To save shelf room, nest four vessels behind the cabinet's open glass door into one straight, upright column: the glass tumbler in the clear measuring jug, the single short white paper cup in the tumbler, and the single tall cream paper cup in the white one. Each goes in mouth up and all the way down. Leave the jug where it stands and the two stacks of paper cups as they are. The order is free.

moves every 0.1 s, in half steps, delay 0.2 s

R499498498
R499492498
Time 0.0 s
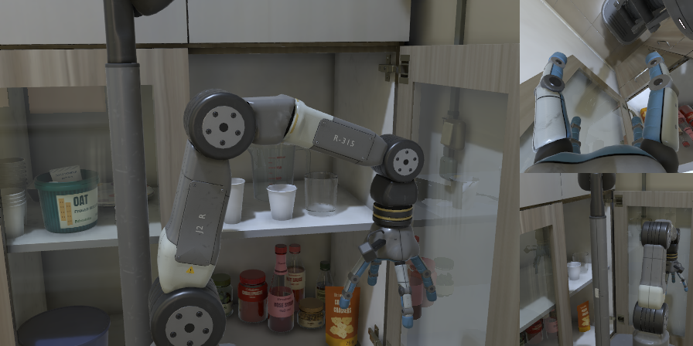C513 R548590444501600500485500599126t500427623i572500623m500572623r428500623e483518429

R499478498e500482500
R497462497e498464501
R497452497e500452500
R499458496e502454499
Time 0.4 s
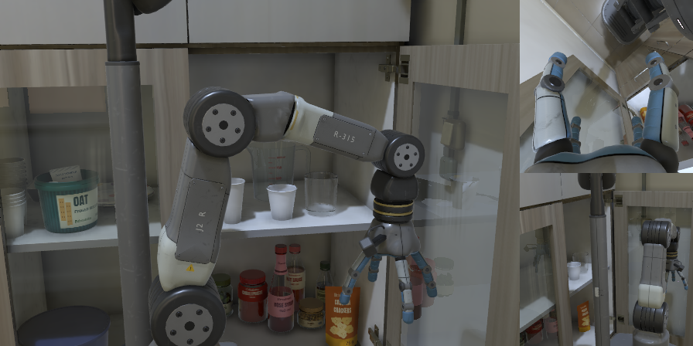C513 R548587444501600500485500599126t500427623i572500623m500572623r428500623e483517429

R499468498e503458501
R499484498e503476501
hold
hold
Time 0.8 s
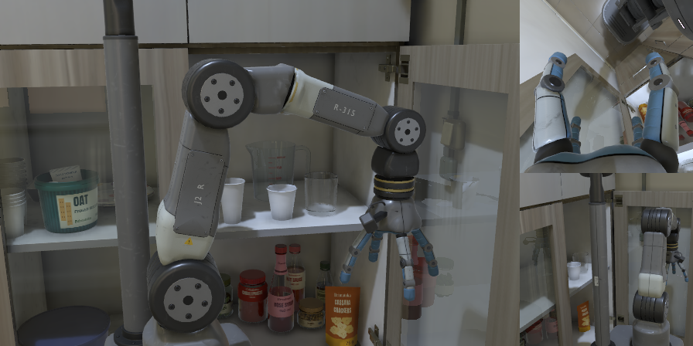C513 R548579444501600500485500599126t500427623i572500623m500572623r428500623e482508429

hold
hold
hold
Ri504500498r496500498
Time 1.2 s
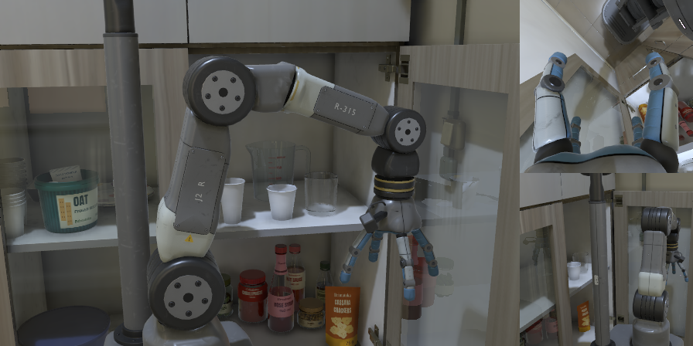C513 R548579444501600500485500599126t500427623i572500623m500572623r428500623e483507429

Ri511500494r489500494
Ri517500490r483500490
Ri515500491r485500491
Ri515500490r485500490
hold
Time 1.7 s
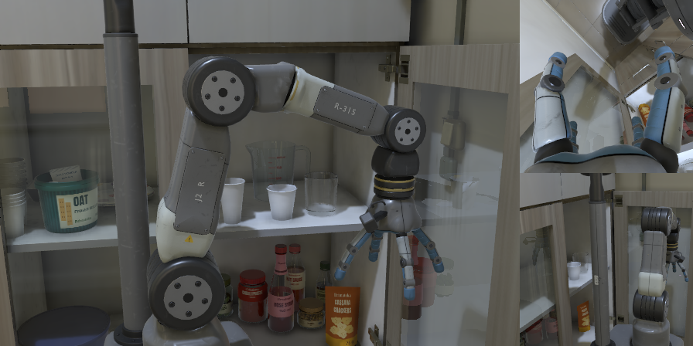C513 R548579444501600500485500599126t500427623i584500617m500572623r416500617e483507429

hold
hold
R492492518504512499500t500504500m500496500
R485486540507526495500t500512500m500488500
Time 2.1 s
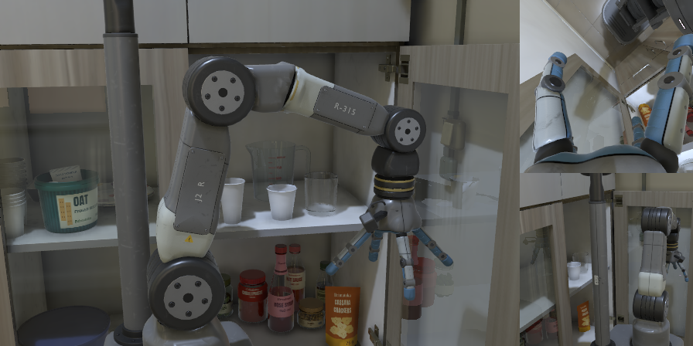C513 R548579444501600500485500599126t500427623i596500609m500572623r404500609e483507429

R481482552511532494500
R480480554511534494500t500510499m500490499
R478480557511536494500t500507500m500490500
R480482554512536493500t500506500m500489500
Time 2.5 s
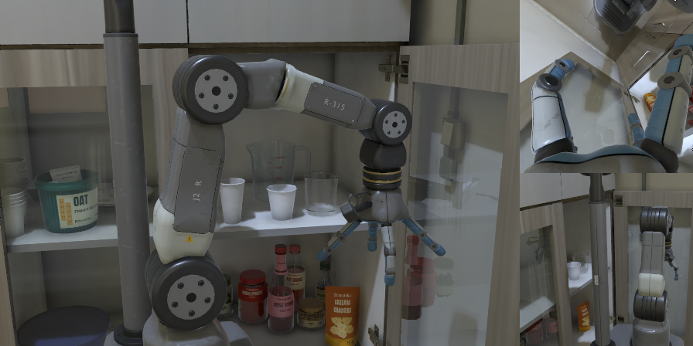C513 R545577453504600505504495600109t500439623i596500608m500561624r404500608e480506429

R480482554513536495500t500505500m500488500
R480482554514536497500t500506500m500489500
R480482556514536497500t500507500m500488500
R480482556514534497500t500508500m500488500
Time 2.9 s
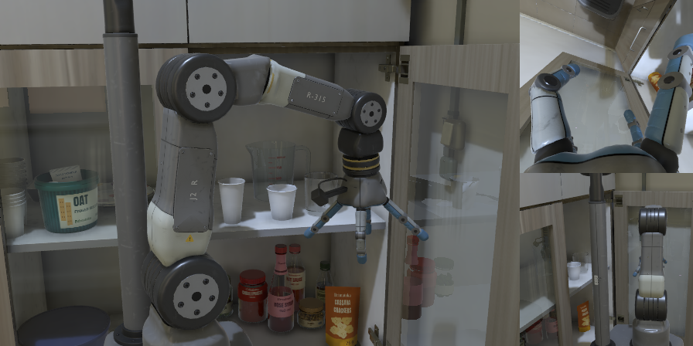C513 R541573466511599511530486594088t500446623i596500608m500548623r404500608e475506429

R480480554514534497500t500508500m500488500
R480482554516536496500t500508500m500488500
R480482554516536498500t500510500m500487500
R480482556517534500500t500512500m500487500
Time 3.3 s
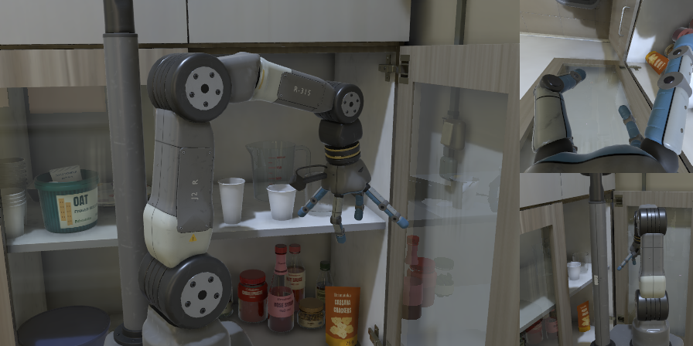C513 R537570478517597517552476582066t500456623i596500608m500535623r404500608e473506429

R478482557517534500500t500512500m500487500
R478484555517534500500t500512500m500494500
R478484555517534500500t500512500m500494500
R478484555518534502500t500510500m500498499
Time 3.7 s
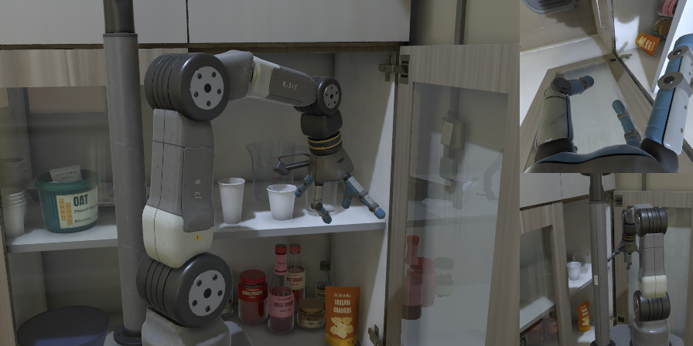C513 R533566491523594523571467562037t500470623i596500608m500521624r404500608e473506429

R478484555518534502500t500508497i499500501m500485494r501500501
R478484555518532502500t500505500i499500500m500499500r501500500
R476484556518532504500t500508497i499500501m500489495r501500501
R474484557518534504500t500515492i497500502m500481488r503500502
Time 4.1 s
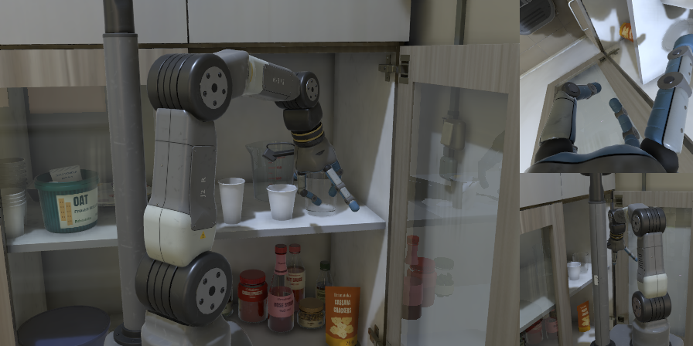C513 R529563504529591528584462538017t500482622i596500609m500512621r404500609e473506432

R474486557518532504500t500499501i503500497m500505502r497500497
R473486555519532506500i502500498r498500498
R471486555520532508500
R469488556520532508500i501500499r499500499
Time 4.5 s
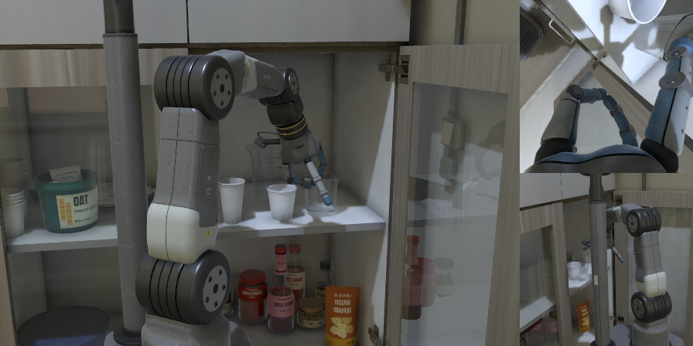C513 R524560517534588532591461511004t500489620i595500610m500506619r405500610e474506437

R466488559520532508500
R465488560521532509500
R461490557521530509500
R459492558519530510500
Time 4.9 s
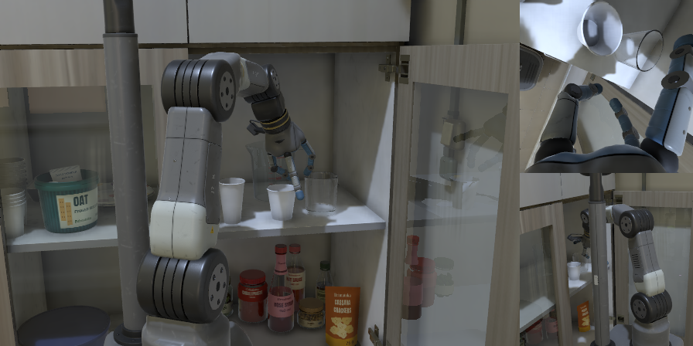C513 R517558530537586536593467484019t500483623i596500609m500516623r404500609e475508444

R451494558519528512500
R446496556517524513500
R453496545513518512500
R461496533510514509500
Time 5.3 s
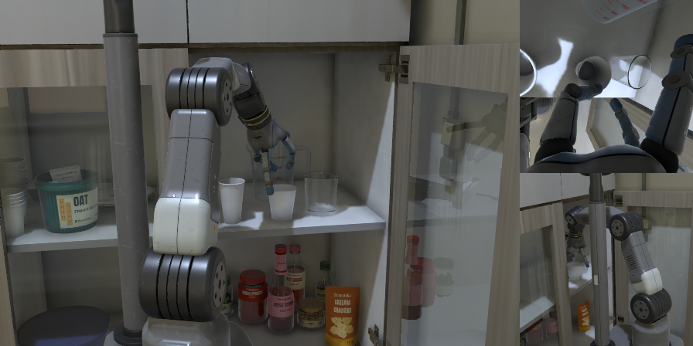C513 R508557544538584540589478460019t500483623i596500608m500516623r404500608e474511453

R476498517
R492498503503502501500
hold
hold
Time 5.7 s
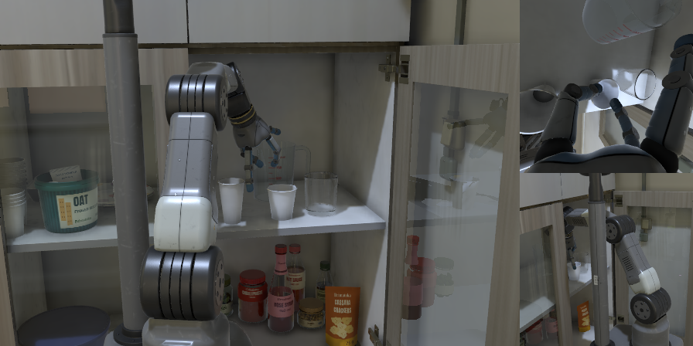C513 R501557551537583541586485452019t500483623i596500608m500516623r404500608e473514459

hold
R499498498
hold
R499496496
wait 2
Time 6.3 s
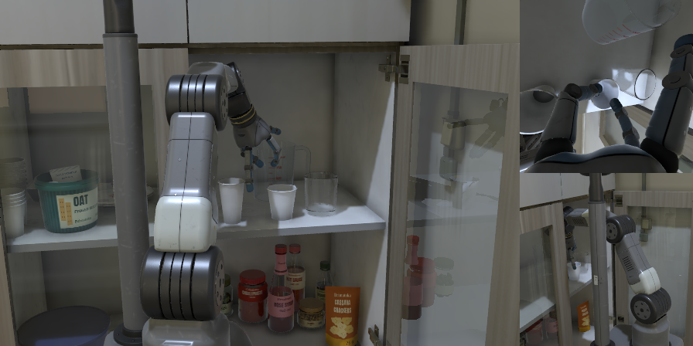C513 R501557550537583541586486451019t500483623i596500608m500516623r404500608e473514459

hold
R502512499499498503500
R504526500496498506500
R505538502494500507500
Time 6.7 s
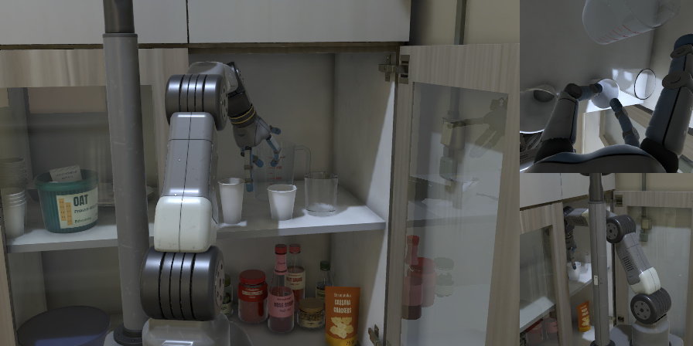C513 R501557550537583541586486452019t500483623i596500608m500516623r404500608e473514459

R506544504494500507500
R505544502
R504536500499500503500t500505500m500495500
R502526499
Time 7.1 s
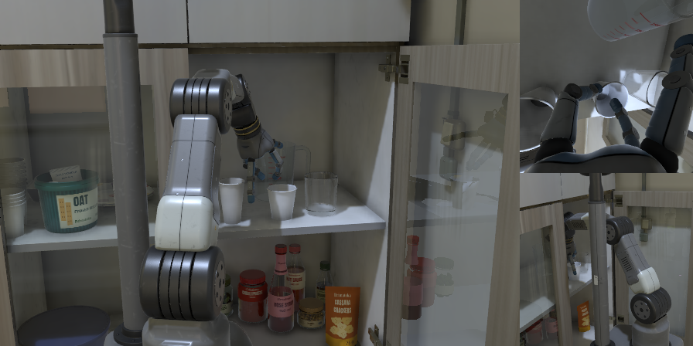C513 R503566552533587538587488453019t500483623i596500608m500516623r404500608e474515462

R499518498t500505500m500494500
R499508498t500505500m500494500
R499502498t500505500m500494500
Rt500505500m500494500
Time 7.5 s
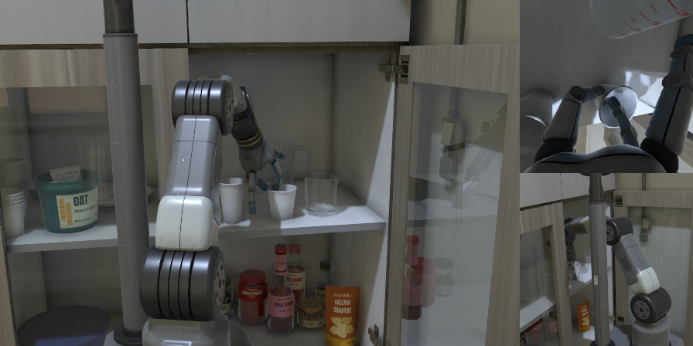C513 R503571552532587538587489453009t500489623i596500608m500511624r404500608e474516463

Rt500505500m500494499
Rt500502499m500496498
Rt500505497i498500502m500491495r502500502
Rt500509494i496500504m500486491r504500504
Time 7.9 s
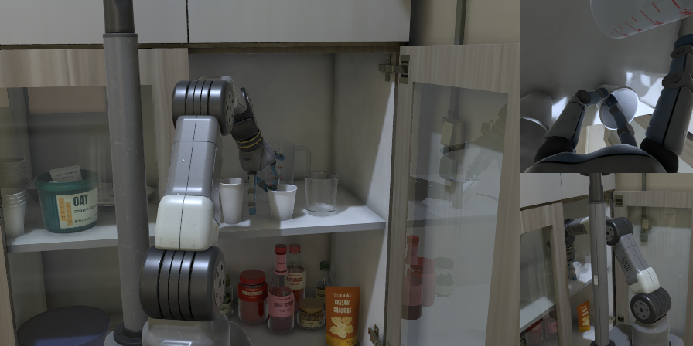C513 R503572552532587538587489453000t500494624i596500608m500506624r404500608e474516463

Rt500511493i495500504m500483489r505500504
R501494497501500497500i495500504m500484490r505500504
R502476495507498495500i495500504r505500504
R504452494514498491500i495500504m500485490r505500504
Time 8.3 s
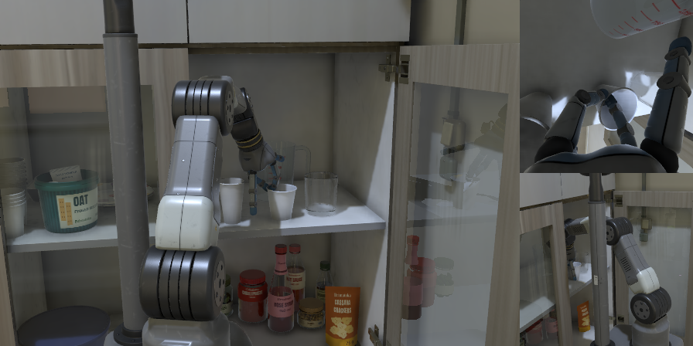C513 R503572552532587538587488453000t500495622i592500612m500504623r408500612e474516463

R508430493521498488500i494500504r506500504
R512420491526496488500
R514428493524496491500i495500503r505500503
R513444495521498492500i494500503r506500503
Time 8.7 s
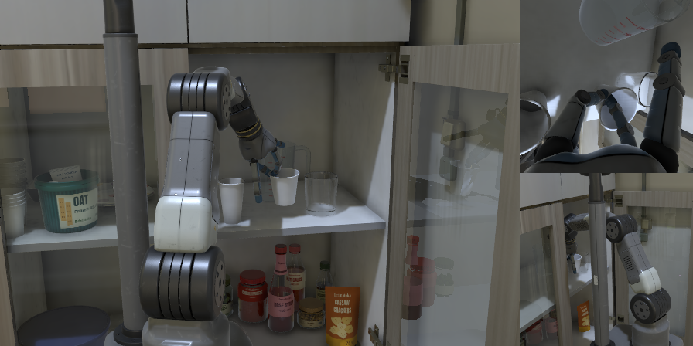C513 R505561552537579548587488453000t500495622i586500617m500504623r414500617e474513458

R509470497
R504490499504500499500i495500503r505500503
R499496498i495500502r505500502
hold
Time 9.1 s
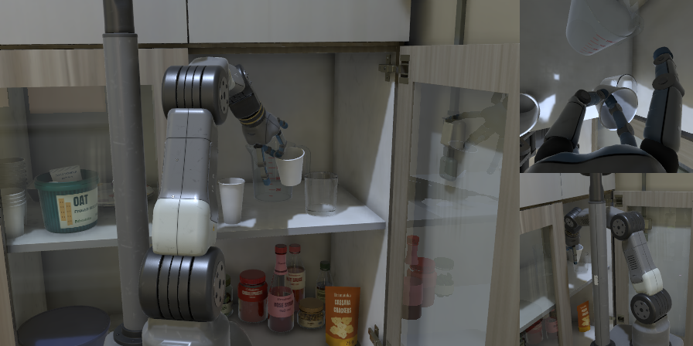C513 R507551551540572557587489453000t500495622i580500620m500504623r420500620e473510451

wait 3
R499498496
hold
hold
R515482499508500497500
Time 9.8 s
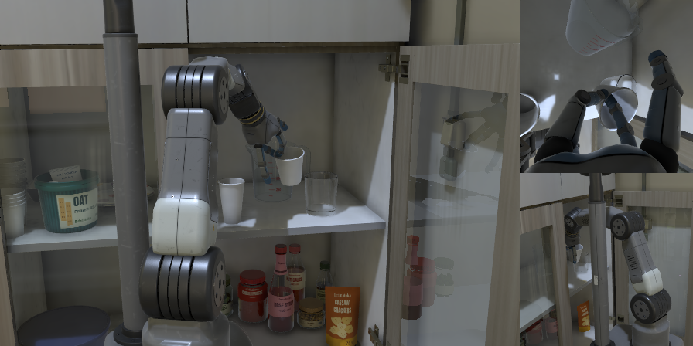C513 R507551551540571558587489453000t500495622i575500622m500504623r425500622e473510451

R533468503515500494500
R557466509518500498500
R570476517516500503500
R570502521504500511500
R558528525492502520500
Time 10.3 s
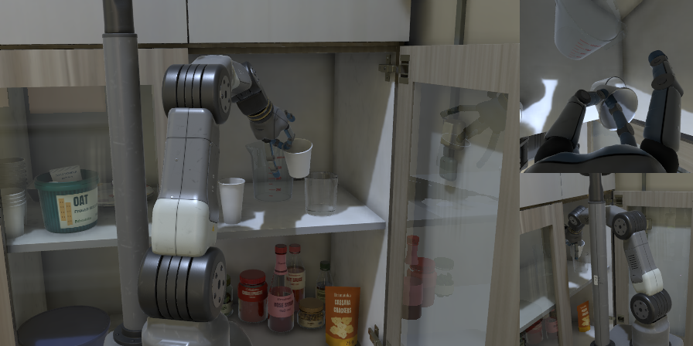C513 R514546552541565563587492452000t500495622i575500622m500504623r425500622e475510450

R539544526483502523500
R523548521479502523500
R512546515478504521500
R506542511479504518500
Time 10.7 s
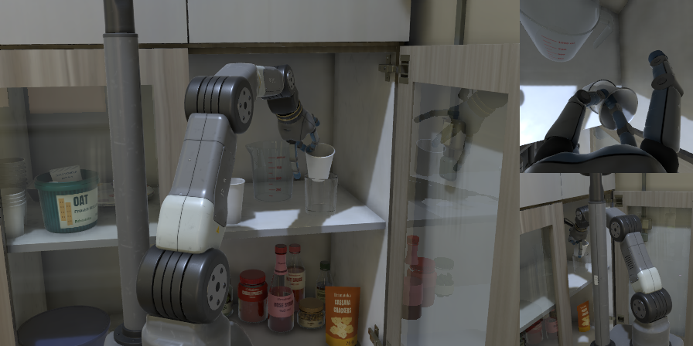C513 R526551558533573560587501451000t500495622i575500622m500504623r425500622e482516460

R503534508484504514500
R503526503487502511500
R502512499
R499502498498500501500
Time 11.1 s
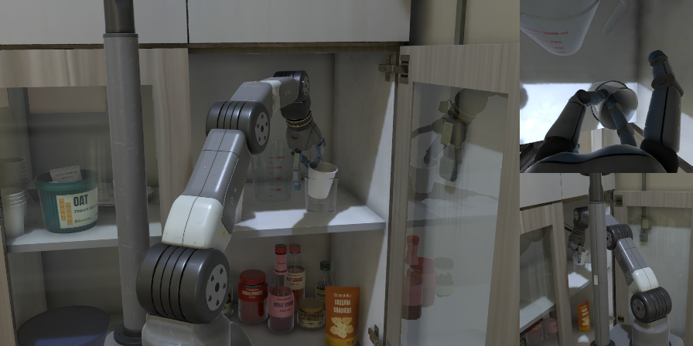C513 R528561561523585548585506448000t500495622i575500622m500504623r425500622e488527472

hold
hold
Rt500508495m500489493
Rt500503499m500496498
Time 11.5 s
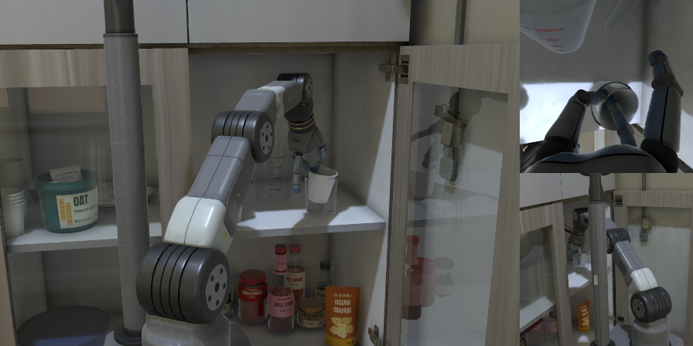C513 R528563561521587545585506448000t500495622i575500622m500504623r425500622e490530475

Rt500499500m500501500
R499496496t500497500m500503500
Rt500495499m500505499
Rt500486500i509500495m500515500r491500495
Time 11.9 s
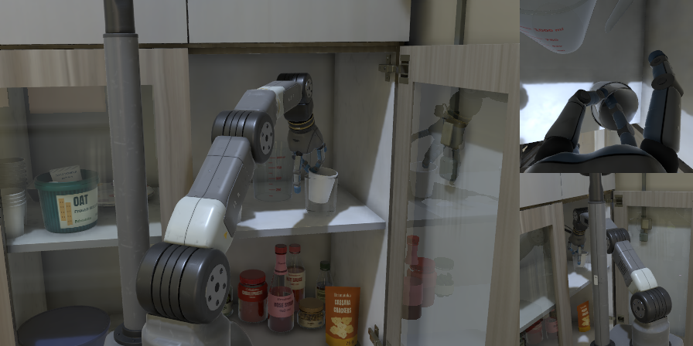C513 R528563561521587545585506448000t500494623i575500622m500505623r425500622e490530475

Rt500489500i514500492m500513500r486500492
Rm500509501
Ri512500492r488500492
Ri509500494r491500494
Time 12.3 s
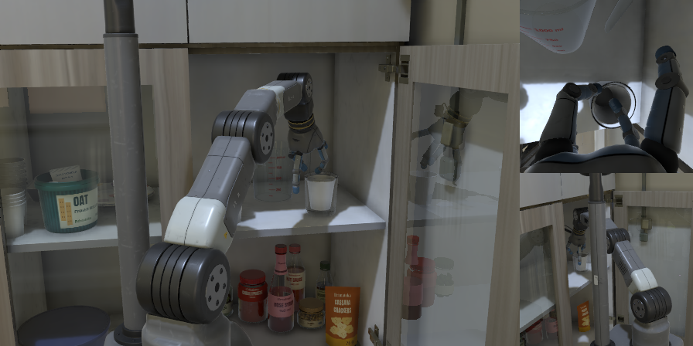C513 R529563561521587545585506448022t500482623i585500617m500517622r415500617e490530475

hold
Ri503500497r497500497
Rt500500501
Ri501500499r499500499
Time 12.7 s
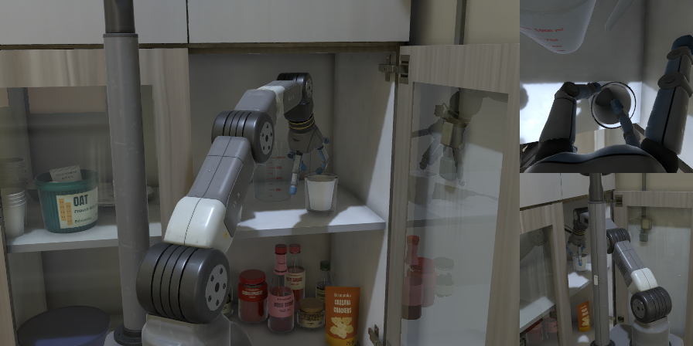C513 R528563561521587545585506448024t500481623i596500609m500519623r404500609e490530475

Ri503500497r497500497
Ri503500497r497500497
Ri503500497r497500497
Ri502500498r498500498
R490498495502494495500r498500498
R483502494505488490500
R481510494506488487500i502500498
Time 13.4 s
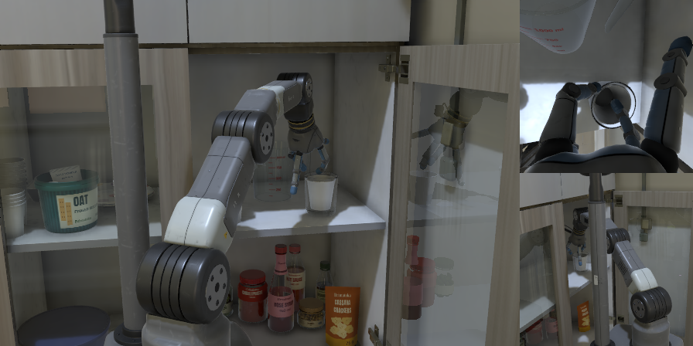C513 R528563561521587545585506448024t500481624i594500611m500519623r406500611e490530475

R485518495504490488500t500506500m500495500r497500497
R492520496i503500497
R497518499502498499500t500506500i503500497m500495500
R500510500t500506500m500495500
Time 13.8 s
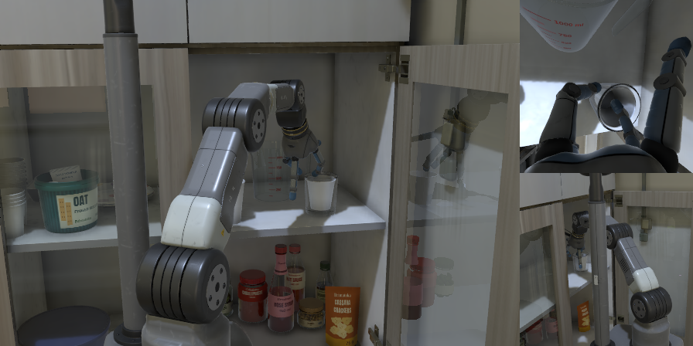C513 R526565561525583549589500455023t500482624i593500611m500518623r407500611e486524470

R501502497t500506500m500495500
Rt500506500m500494500
Rt500506500m500494500
Rt500504499m500494499
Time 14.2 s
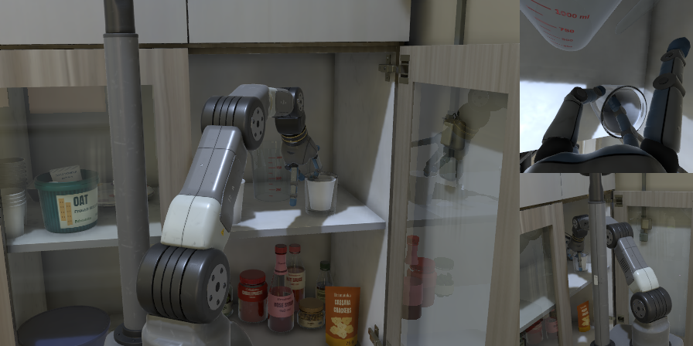C513 R526568562525583550590500456008t500490624i593500612m500512624r407500612e486523469

Rt500501499m500494499
Rt500510494i503500498m500487492r497500498
Rt500521486i501500499m500473480r499500500
R497496499t500530475i498500502m500464463r502500502
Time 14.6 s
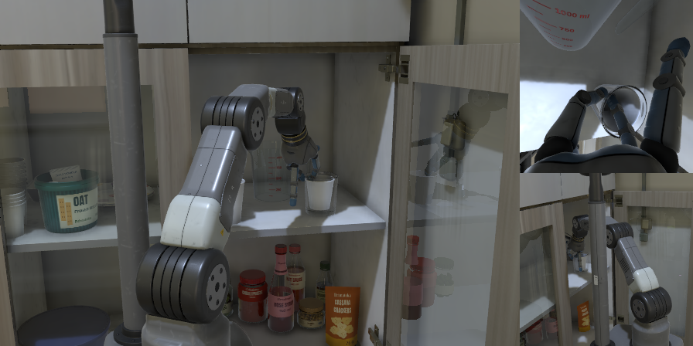C513 R526568561525583550590500456001t500493624i593500612m500508624r407500611e486523469

R494482500506500498500t500531472i495500504m500463459r506500505
R492464501514498493500i495500504m500462460r506500505
R487442500522496490500t500530473i495500504r506500504
R484428502527496488500t500529474i494500504m500462459r504500503
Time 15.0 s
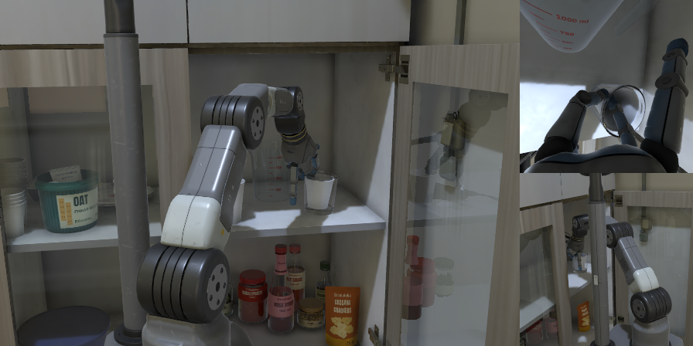C513 R525566562525581552590500456000t500495623i591500613m500506623r409500614e486523469

R482422502529494487500t500527476i496500503m500461457r503500502
R482422502529494487500t500526478r504500502
R481424505529494487500i498500501m500460456r502500501
R479428508532494488500i499500500r502500501
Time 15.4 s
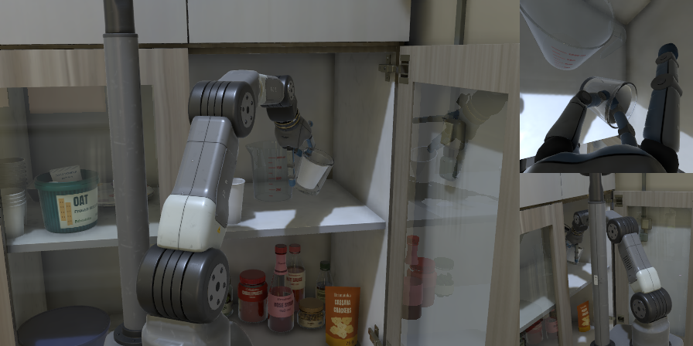C513 R522552564530567568591500459000t500498621i585500617m500508624r415500617e482517461

R477432508530492489500r504500502
R476438509526492490500i497500502
R474450512523492494500i495500503m500460455r504500502
R476464511519494495500
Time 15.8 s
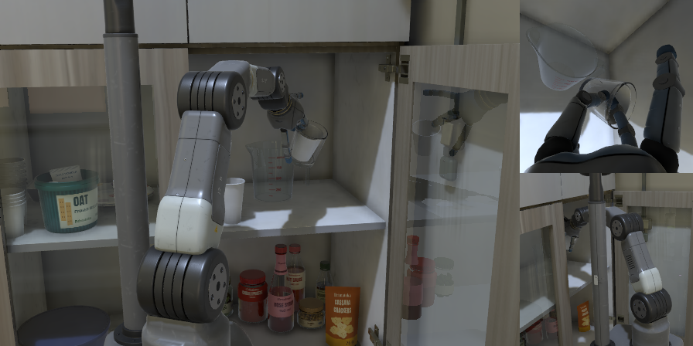C513 R518537566531548582593501464000t500498621i584500618m500508624r419500619e479513455

R487478505t500525479i498500501r503500501
R495490498504498499500
R499496496i499500500r503500501
hold
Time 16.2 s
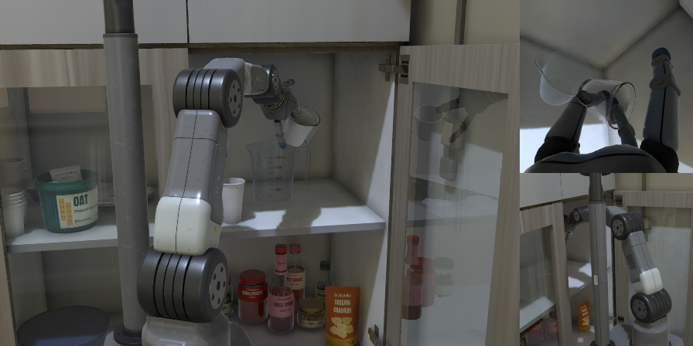C513 R514531569529538587595502467000t500497621i579500620m500508624r423500621e477512453

R497496499502500499500
R484486508508498497500i497500501m500459454
R469478520511498496500
R453482534509498501500
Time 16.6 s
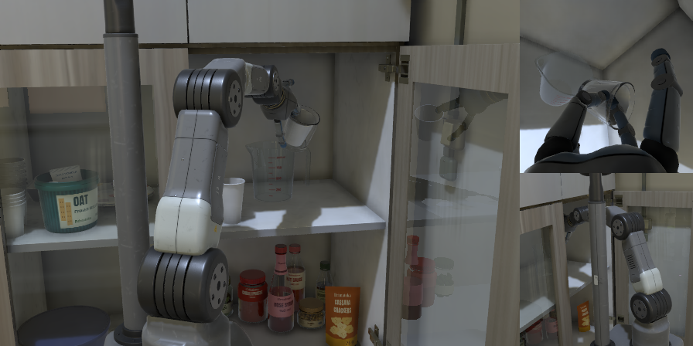C513 R514530569529537588595502468000t500497621i578500621m500508624r424500622e477512453

R446498543502498506500
R452526543489500510500
R463550539477500513500
R476560534471500515500t500525480m500459452
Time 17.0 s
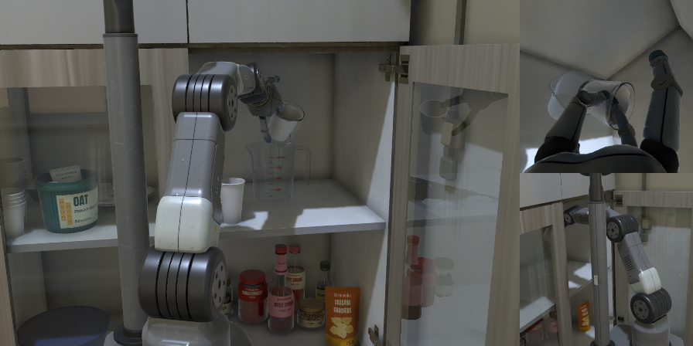C513 R505529578527536589595505469000t500497621i576500622m500508624r425500622e476514458

R488562530473502514500
R496558523479504512500
R500552517483504511500
R502546512486504509500
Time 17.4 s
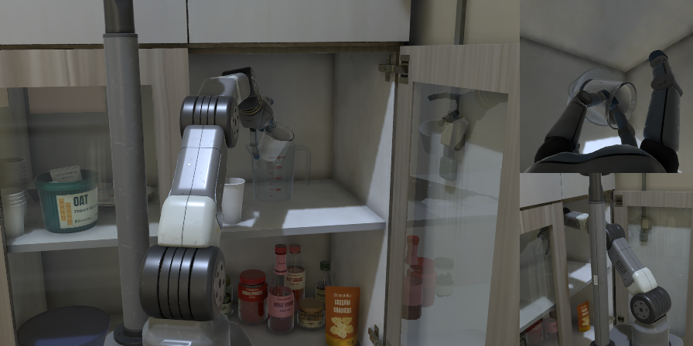C513 R500543586523555580594509467000t500497622i576500622m500508624r425500622e476523472

R505540507488504507500m500459451
R505534502489504506500
R503524501493504505500
R501512497
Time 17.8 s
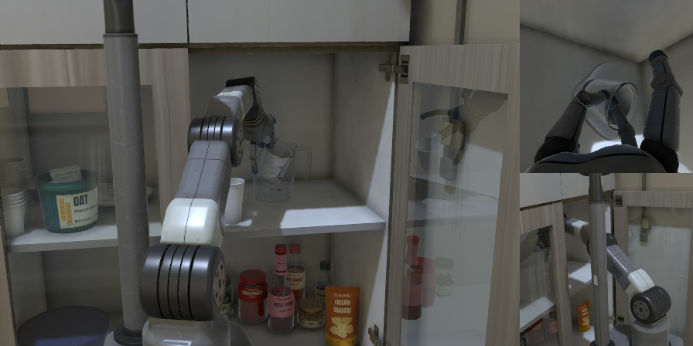C513 R501554589521565572592511463000t500497622i576500622m500507624r425500622e478533481

hold
hold
hold
R499496496500500500500t500520486m500465466
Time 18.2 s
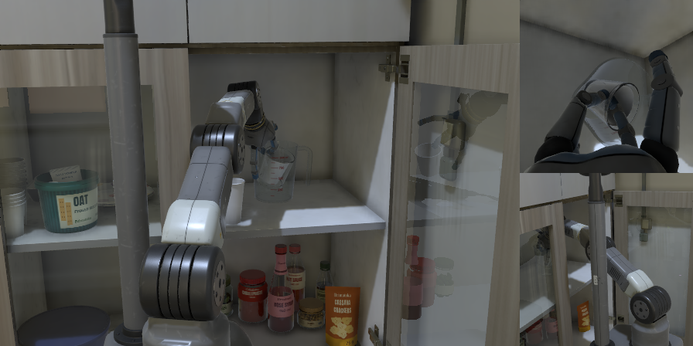C513 R501557589521567571591512461000t500496622i576500622m500507623r425500622e478537483

Rt500507496m500485491
R500498496t500499500m500501500
Rt500497500m500503500
Rt500496499m500504499
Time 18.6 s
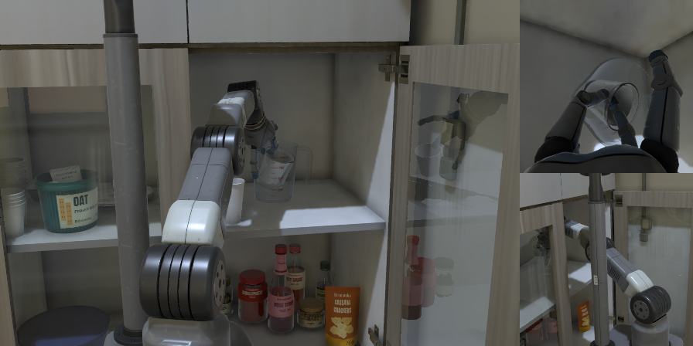C513 R502557589521568571591512461000t500495623i576500622m500508624r425500622e478538484

Rt500494499i510500495m500505499r490500495
Rt500495500i514500492m500503500r488500494
Rt500496501i514500492r486500492
Ri511500492r489500492
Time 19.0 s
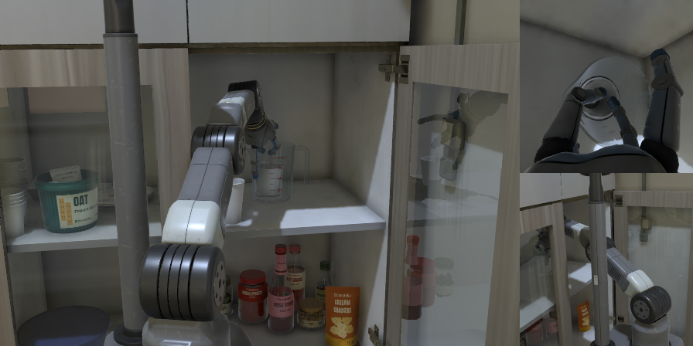C513 R502557589521567571591512461008t500490622i580500619m500512623r420500620e478538484

Ri508500494r492500494
R502498493r494500495
hold
R502498495i502500498
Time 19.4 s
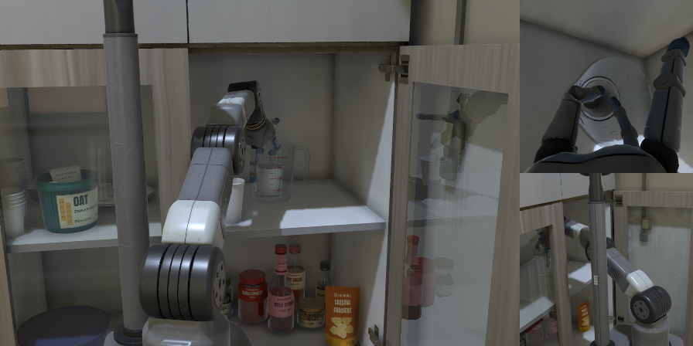C513 R502557589521567571591512461012t500487623i593500611m500513623r407500611e478538484

Rr498500498
Ri501500499r498500498
Ri503500498
hold
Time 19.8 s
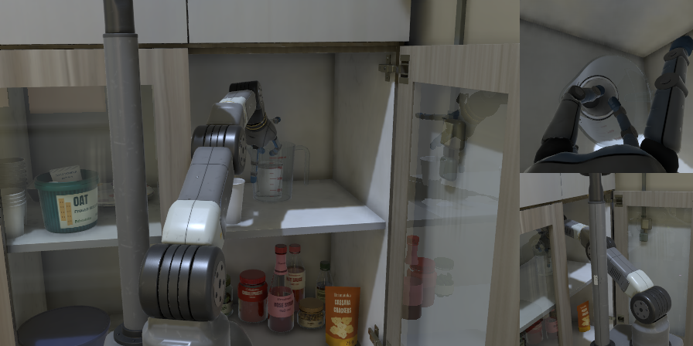C513 R502557589521567571591512461012t500487623i594500610m500513623r405500610e479537483

R499494492i502500498
R498480482502496499500
R498464467506490498500
R498450448509486497500
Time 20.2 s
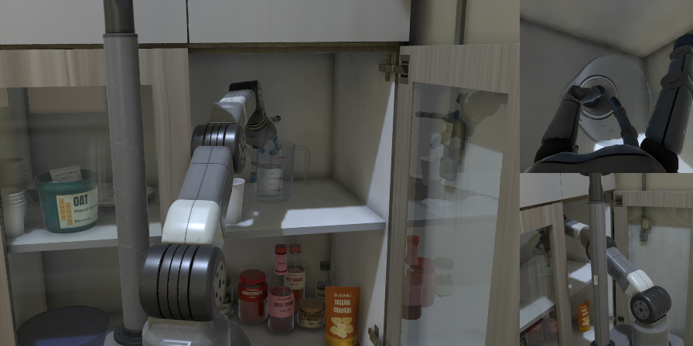C513 R502556588521567571592512461012t500487623i596500608m500513623r405500610e479537483

R497444433511482496500t500496500m500504500
R494450419509478497500
R492466409506476498500
R488488404497478499500
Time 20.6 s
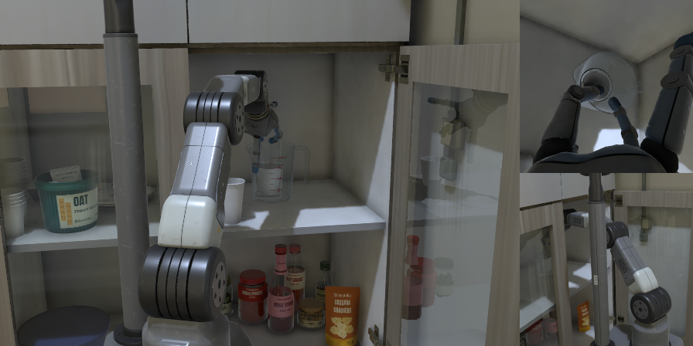C513 R502546577514562577596511473015t500485623i596500608m500514623r405500610e478521469

R484506404489480500500
R475522409479484501500
R467534416471490502500
R464538426467496502500
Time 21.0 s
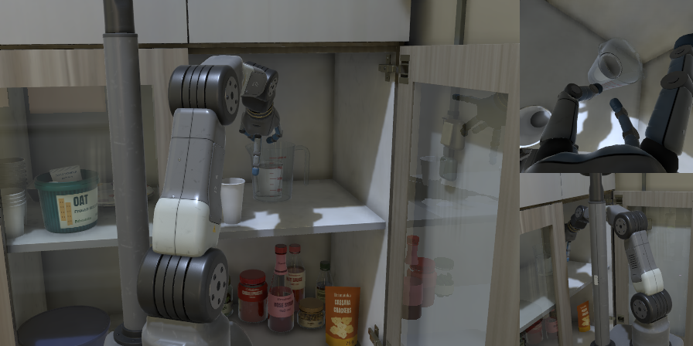C513 R498545557503563577599510488020t500484623i596500608m500517623r405500610e476510450

R464538437467498504500
R471534451474500503500
R478526463481500501500
R487514477487500500500
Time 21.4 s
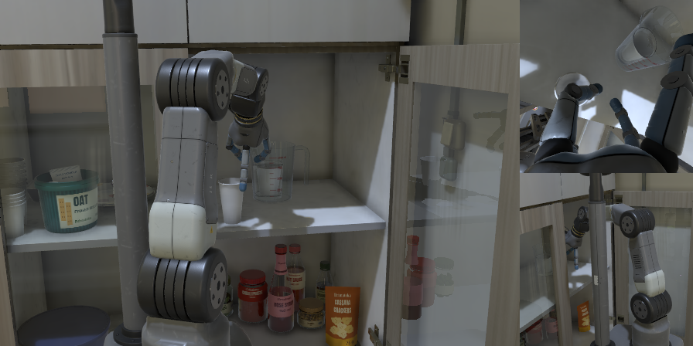C513 R491553543499579562599510489020t500483623i596500608m500517623r405500610e473507442

hold
hold
hold
hold
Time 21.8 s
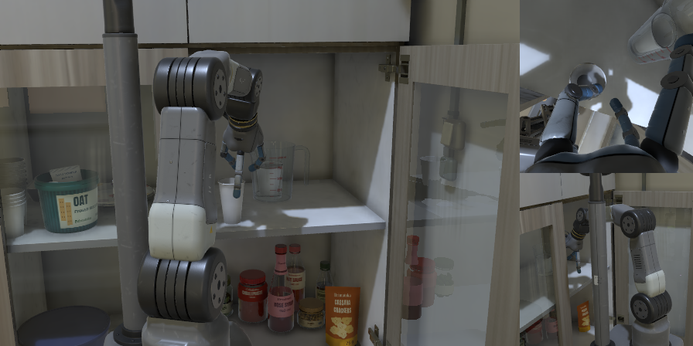C513 R489556539499583556599509488020t500483623i596500608m500517623r405500610e473507441

R498512501
R497526503502498499500
R498534505
R500534504t500505500m500494500
R501528502
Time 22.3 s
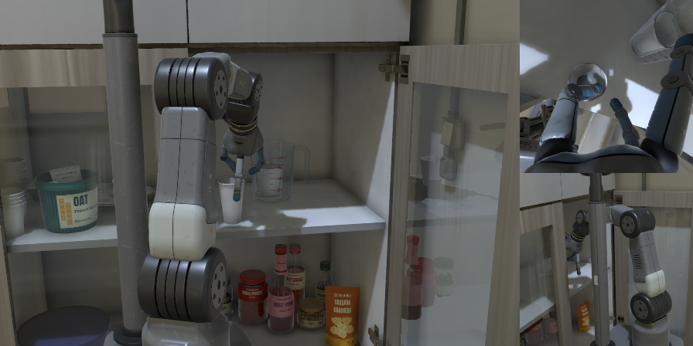C513 R489559540499583556599509489020t500483623i596500608m500517623r405500610e473507441

R500518500t500505500m500494500
R499510498t500505500m500494499
Rt500505500m500494499
Rt500505500m500494500
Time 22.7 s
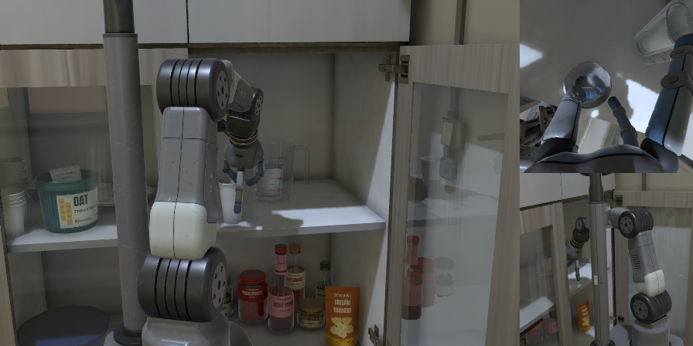C513 R489565541499582557599509489010t500488623i596500608m500512624r405500610e473508443

Rt500505500m500495500
Rt500502499m500498499
Rt500506497i498500502m500491495r500500499
Rt500510493i495500504m500485490r502500502
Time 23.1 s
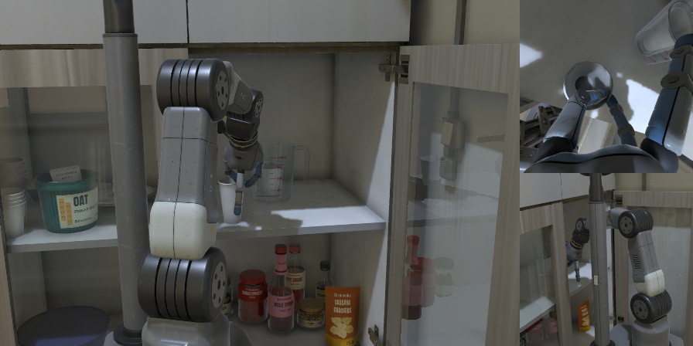C513 R489566541499582557599509489000t500494624i596500608m500506624r405500610e473508443

Rt500511493m500484489r505500504
R499496498502500499500i495500504r505500504
R504478505508502499500i495500504r505500504
R508458516517502500500i495500504r505500503
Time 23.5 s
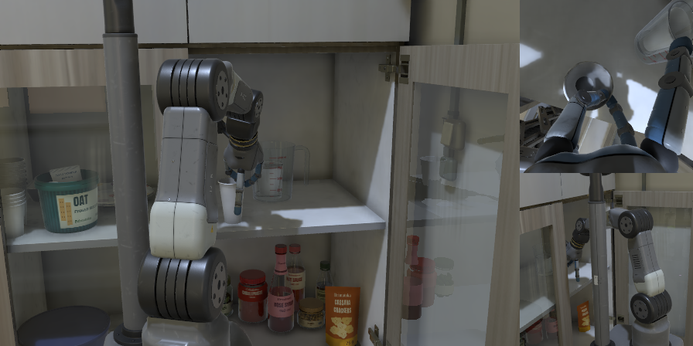C513 R489566541499582557599509489000t500495622i592500612m500504623r408500613e473508443

R514438527527504499500i494500504
R518424536535504498500i494500504r503500502
R521420539537504497500i494500504r505500503
R522420543539506496500i494500503r505500503
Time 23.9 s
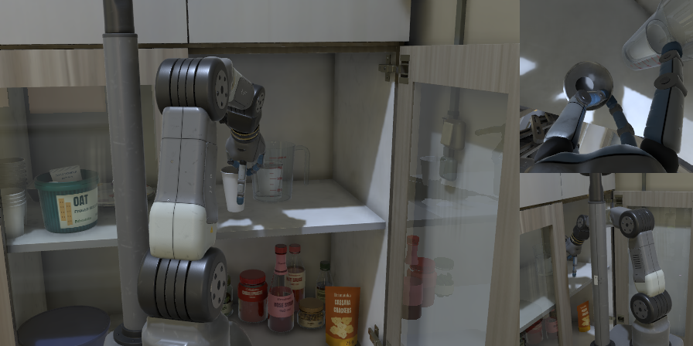C513 R490558545500575566599509489000t500495622i587500616m500504622r415500617e473507442

R520426544537506497500
R520432544535506496500
R519444540528504496500i496500502m500485491r502500501
R516460531520504497500
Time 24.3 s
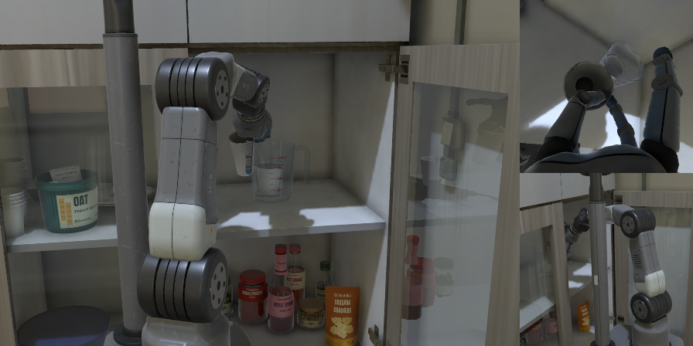C513 R495541555505555584599510488000t500495622i580500620m500504622r419500620e473507441

R508476516512502498500
hold
R499496496
hold
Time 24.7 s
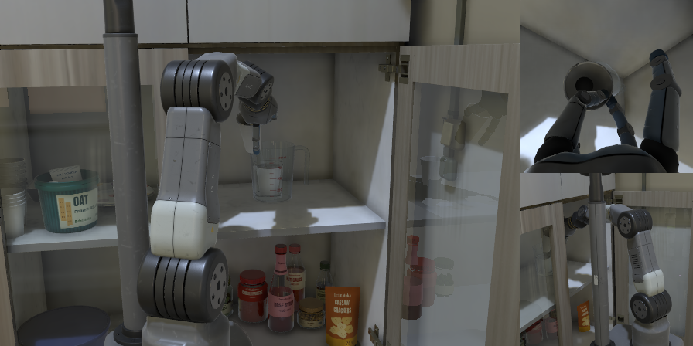C513 R499532562508541591599510486000t500496622i576500622m500504623r421500621e475508445

R500498500502502499500m500485490r502500501
R507488512506504500500
R512482527510504498500
R521490546506506498500
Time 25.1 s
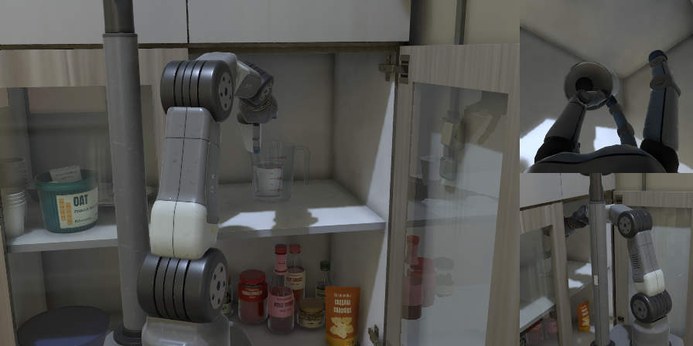C513 R499532562509540591599510486000t500496622i576500622m500504623r421500621e474508445

R525506557499508496500
R523528557488508496500
R518546549478506498500
R514554538474506499500
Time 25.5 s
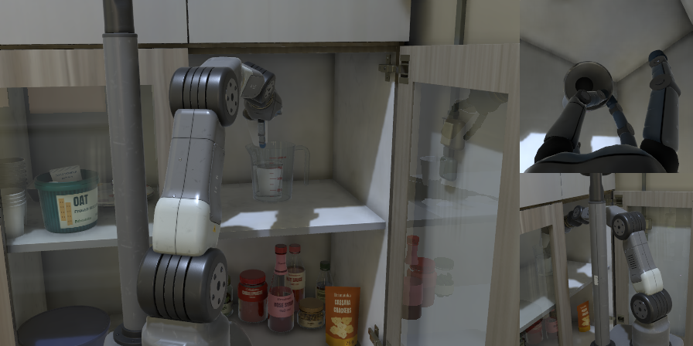C513 R503531572513538592598509482000t500495622i576500622m500504623r423500621e477512454

R510552528475504501500
R506548523475502503500
R504546518477500502500
R501542515481500501500
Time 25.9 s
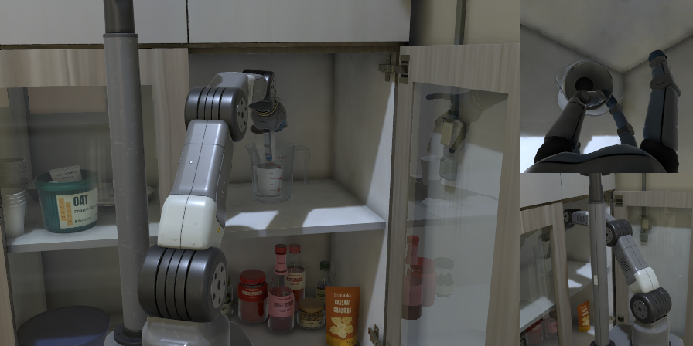C513 R507542581517554583597504477000t500495622i576500622m500504623r423500621e480521468

R500538511483500500500
R498528507485500501500
R497522503490500502500
hold
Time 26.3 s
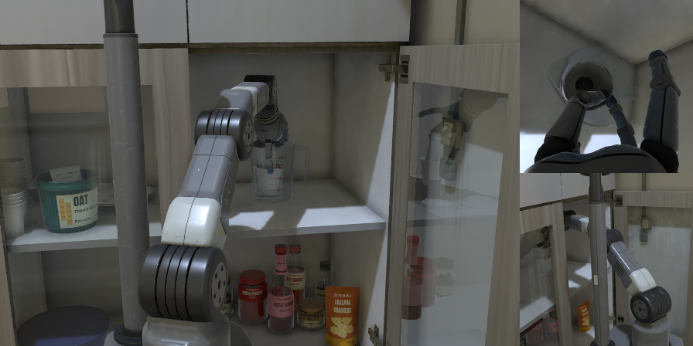C513 R508552585517566573597502476000t500495622i576500622m500504623r423500621e482531478

hold
R498498494
hold
hold
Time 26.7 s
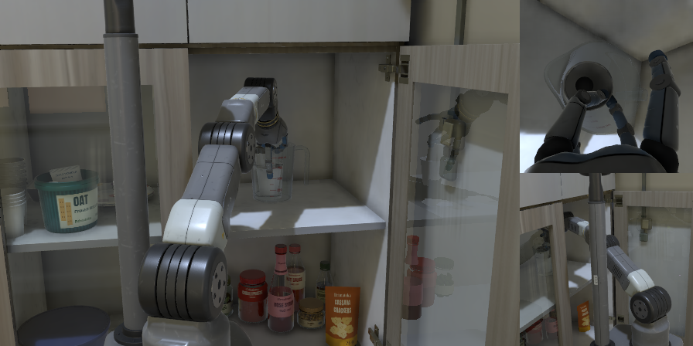C513 R507556586516569570597502476000t500495622i576500622m500504623r423500621e482536482

Rt500508495m500488493
Rt500503499m500496498
Rt500499500m500501500
R497496497t500497500m500503500
Rt500495499m500505499
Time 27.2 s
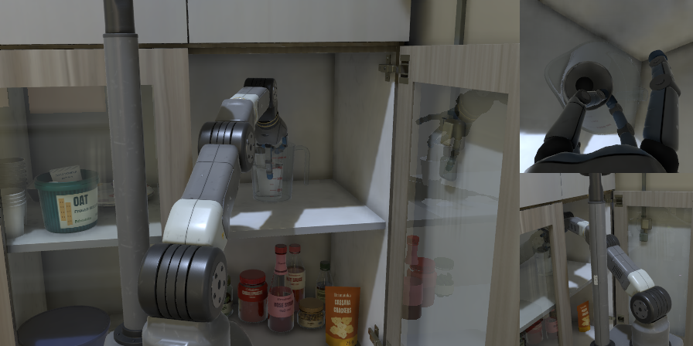C513 R507556586516569570597502476000t500495623i576500622m500505623r423500621e482535482

Rt500493500i510500495m500507500r491500495
Rt500495500i512500493r489500493
Ri511500493m500503501r489500493
Ri509500493m500502501r490500493
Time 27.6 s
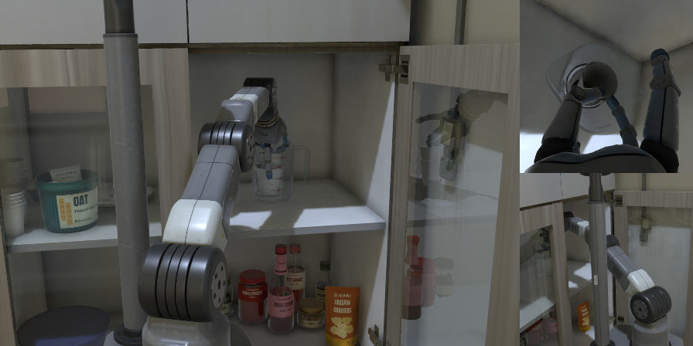C513 R507556586516569570597502476008t500489623i581500620m500510622r419500619e482536482

Ri510500493r491500493
R496498495m500502500
Ri505500496r497500497
R496496495r497500497
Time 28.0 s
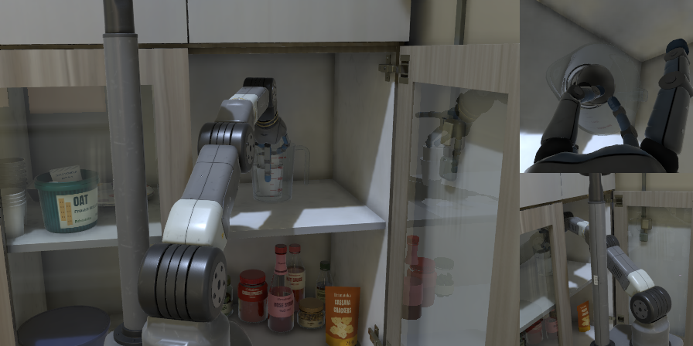C513 R507556586516569570597501476011t500487623i593500611m500512623r406500611e482536482

R497482491504500499500
R496466482509498497500r498500498
R495446468518498496500
R493434453524498495500m500499500
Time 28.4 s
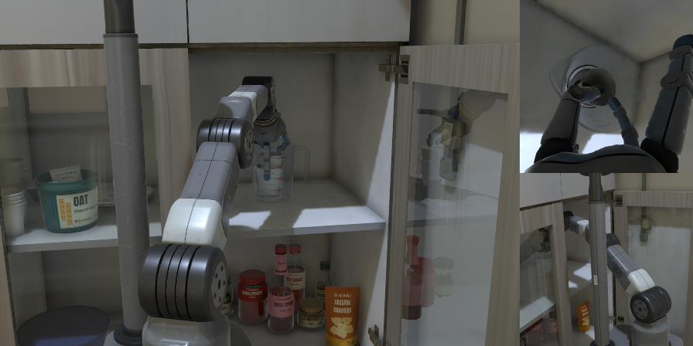C513 R507554585517568572597501476013t500487623i596500609m500513623r407500611e482534481

R487436436524498495500r498500498
R482448423521500494500t500493500m500506500
R478474412513500495500t500486500m500513500r498500498
R475500409m500513500r496500496
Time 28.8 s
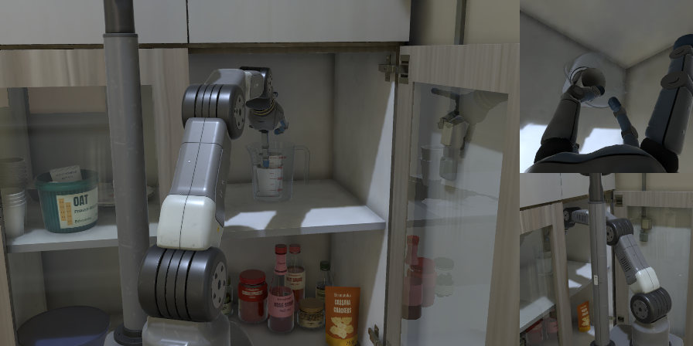C513 R505541575518554582598501478013t500487623i596500609m500513623r408500612e479518465

R475516415497500499500
R477524427
R482524440494500500500
R488518455
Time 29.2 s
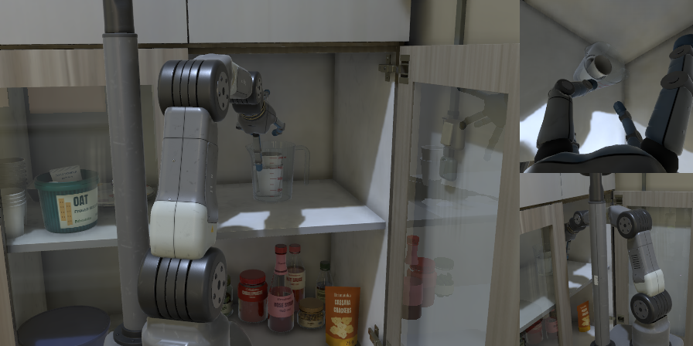C513 R500541557519551584598500478038t500474623i596500609m500526623r408500612e473508445

R493510475
hold
hold
hold
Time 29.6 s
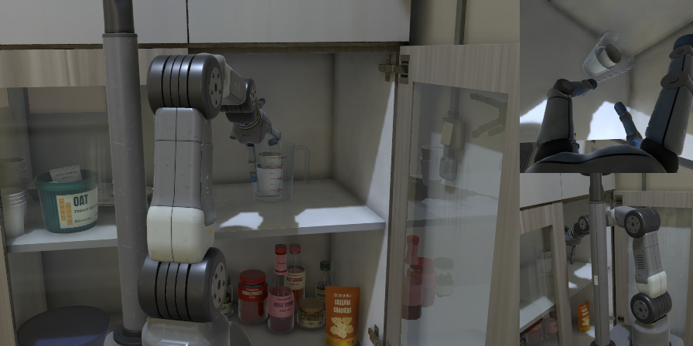C513 R497544550519553583598499478040t500473623i596500609m500527623r408500612e471506436

hold
hold
hold
hold
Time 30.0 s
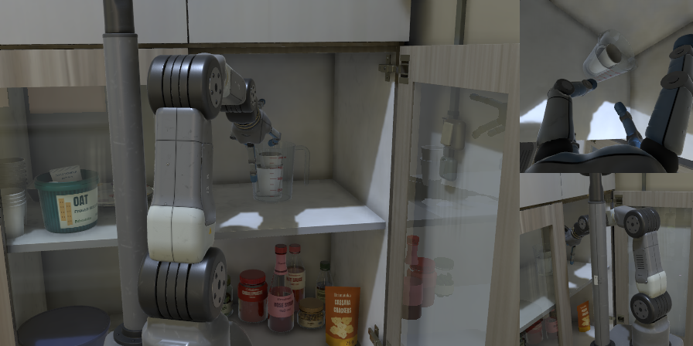C513 R497544550519553583598499478040t500473623i596500609m500527623r408500612e471506436

hold
hold
hold
hold
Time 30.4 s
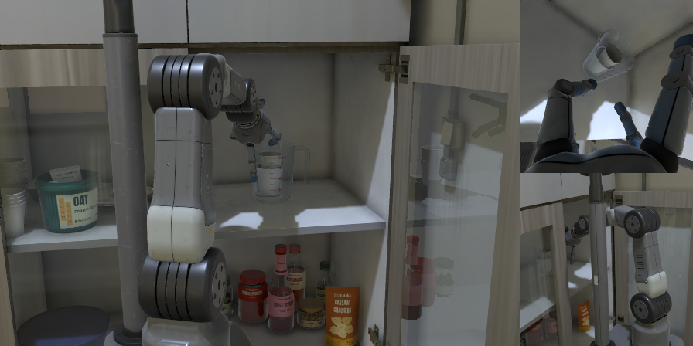C513 R497544550519553583598499478040t500473623i596500609m500527623r408500612e471506436

hold
hold
hold
hold
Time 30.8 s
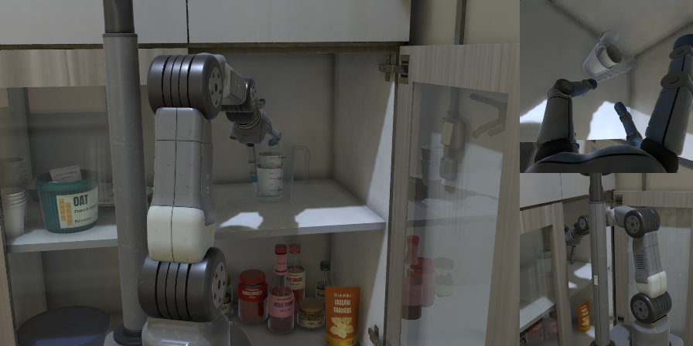C513 R497544550519553583598499478040t500473623i596500609m500527623r408500612e471506436

done
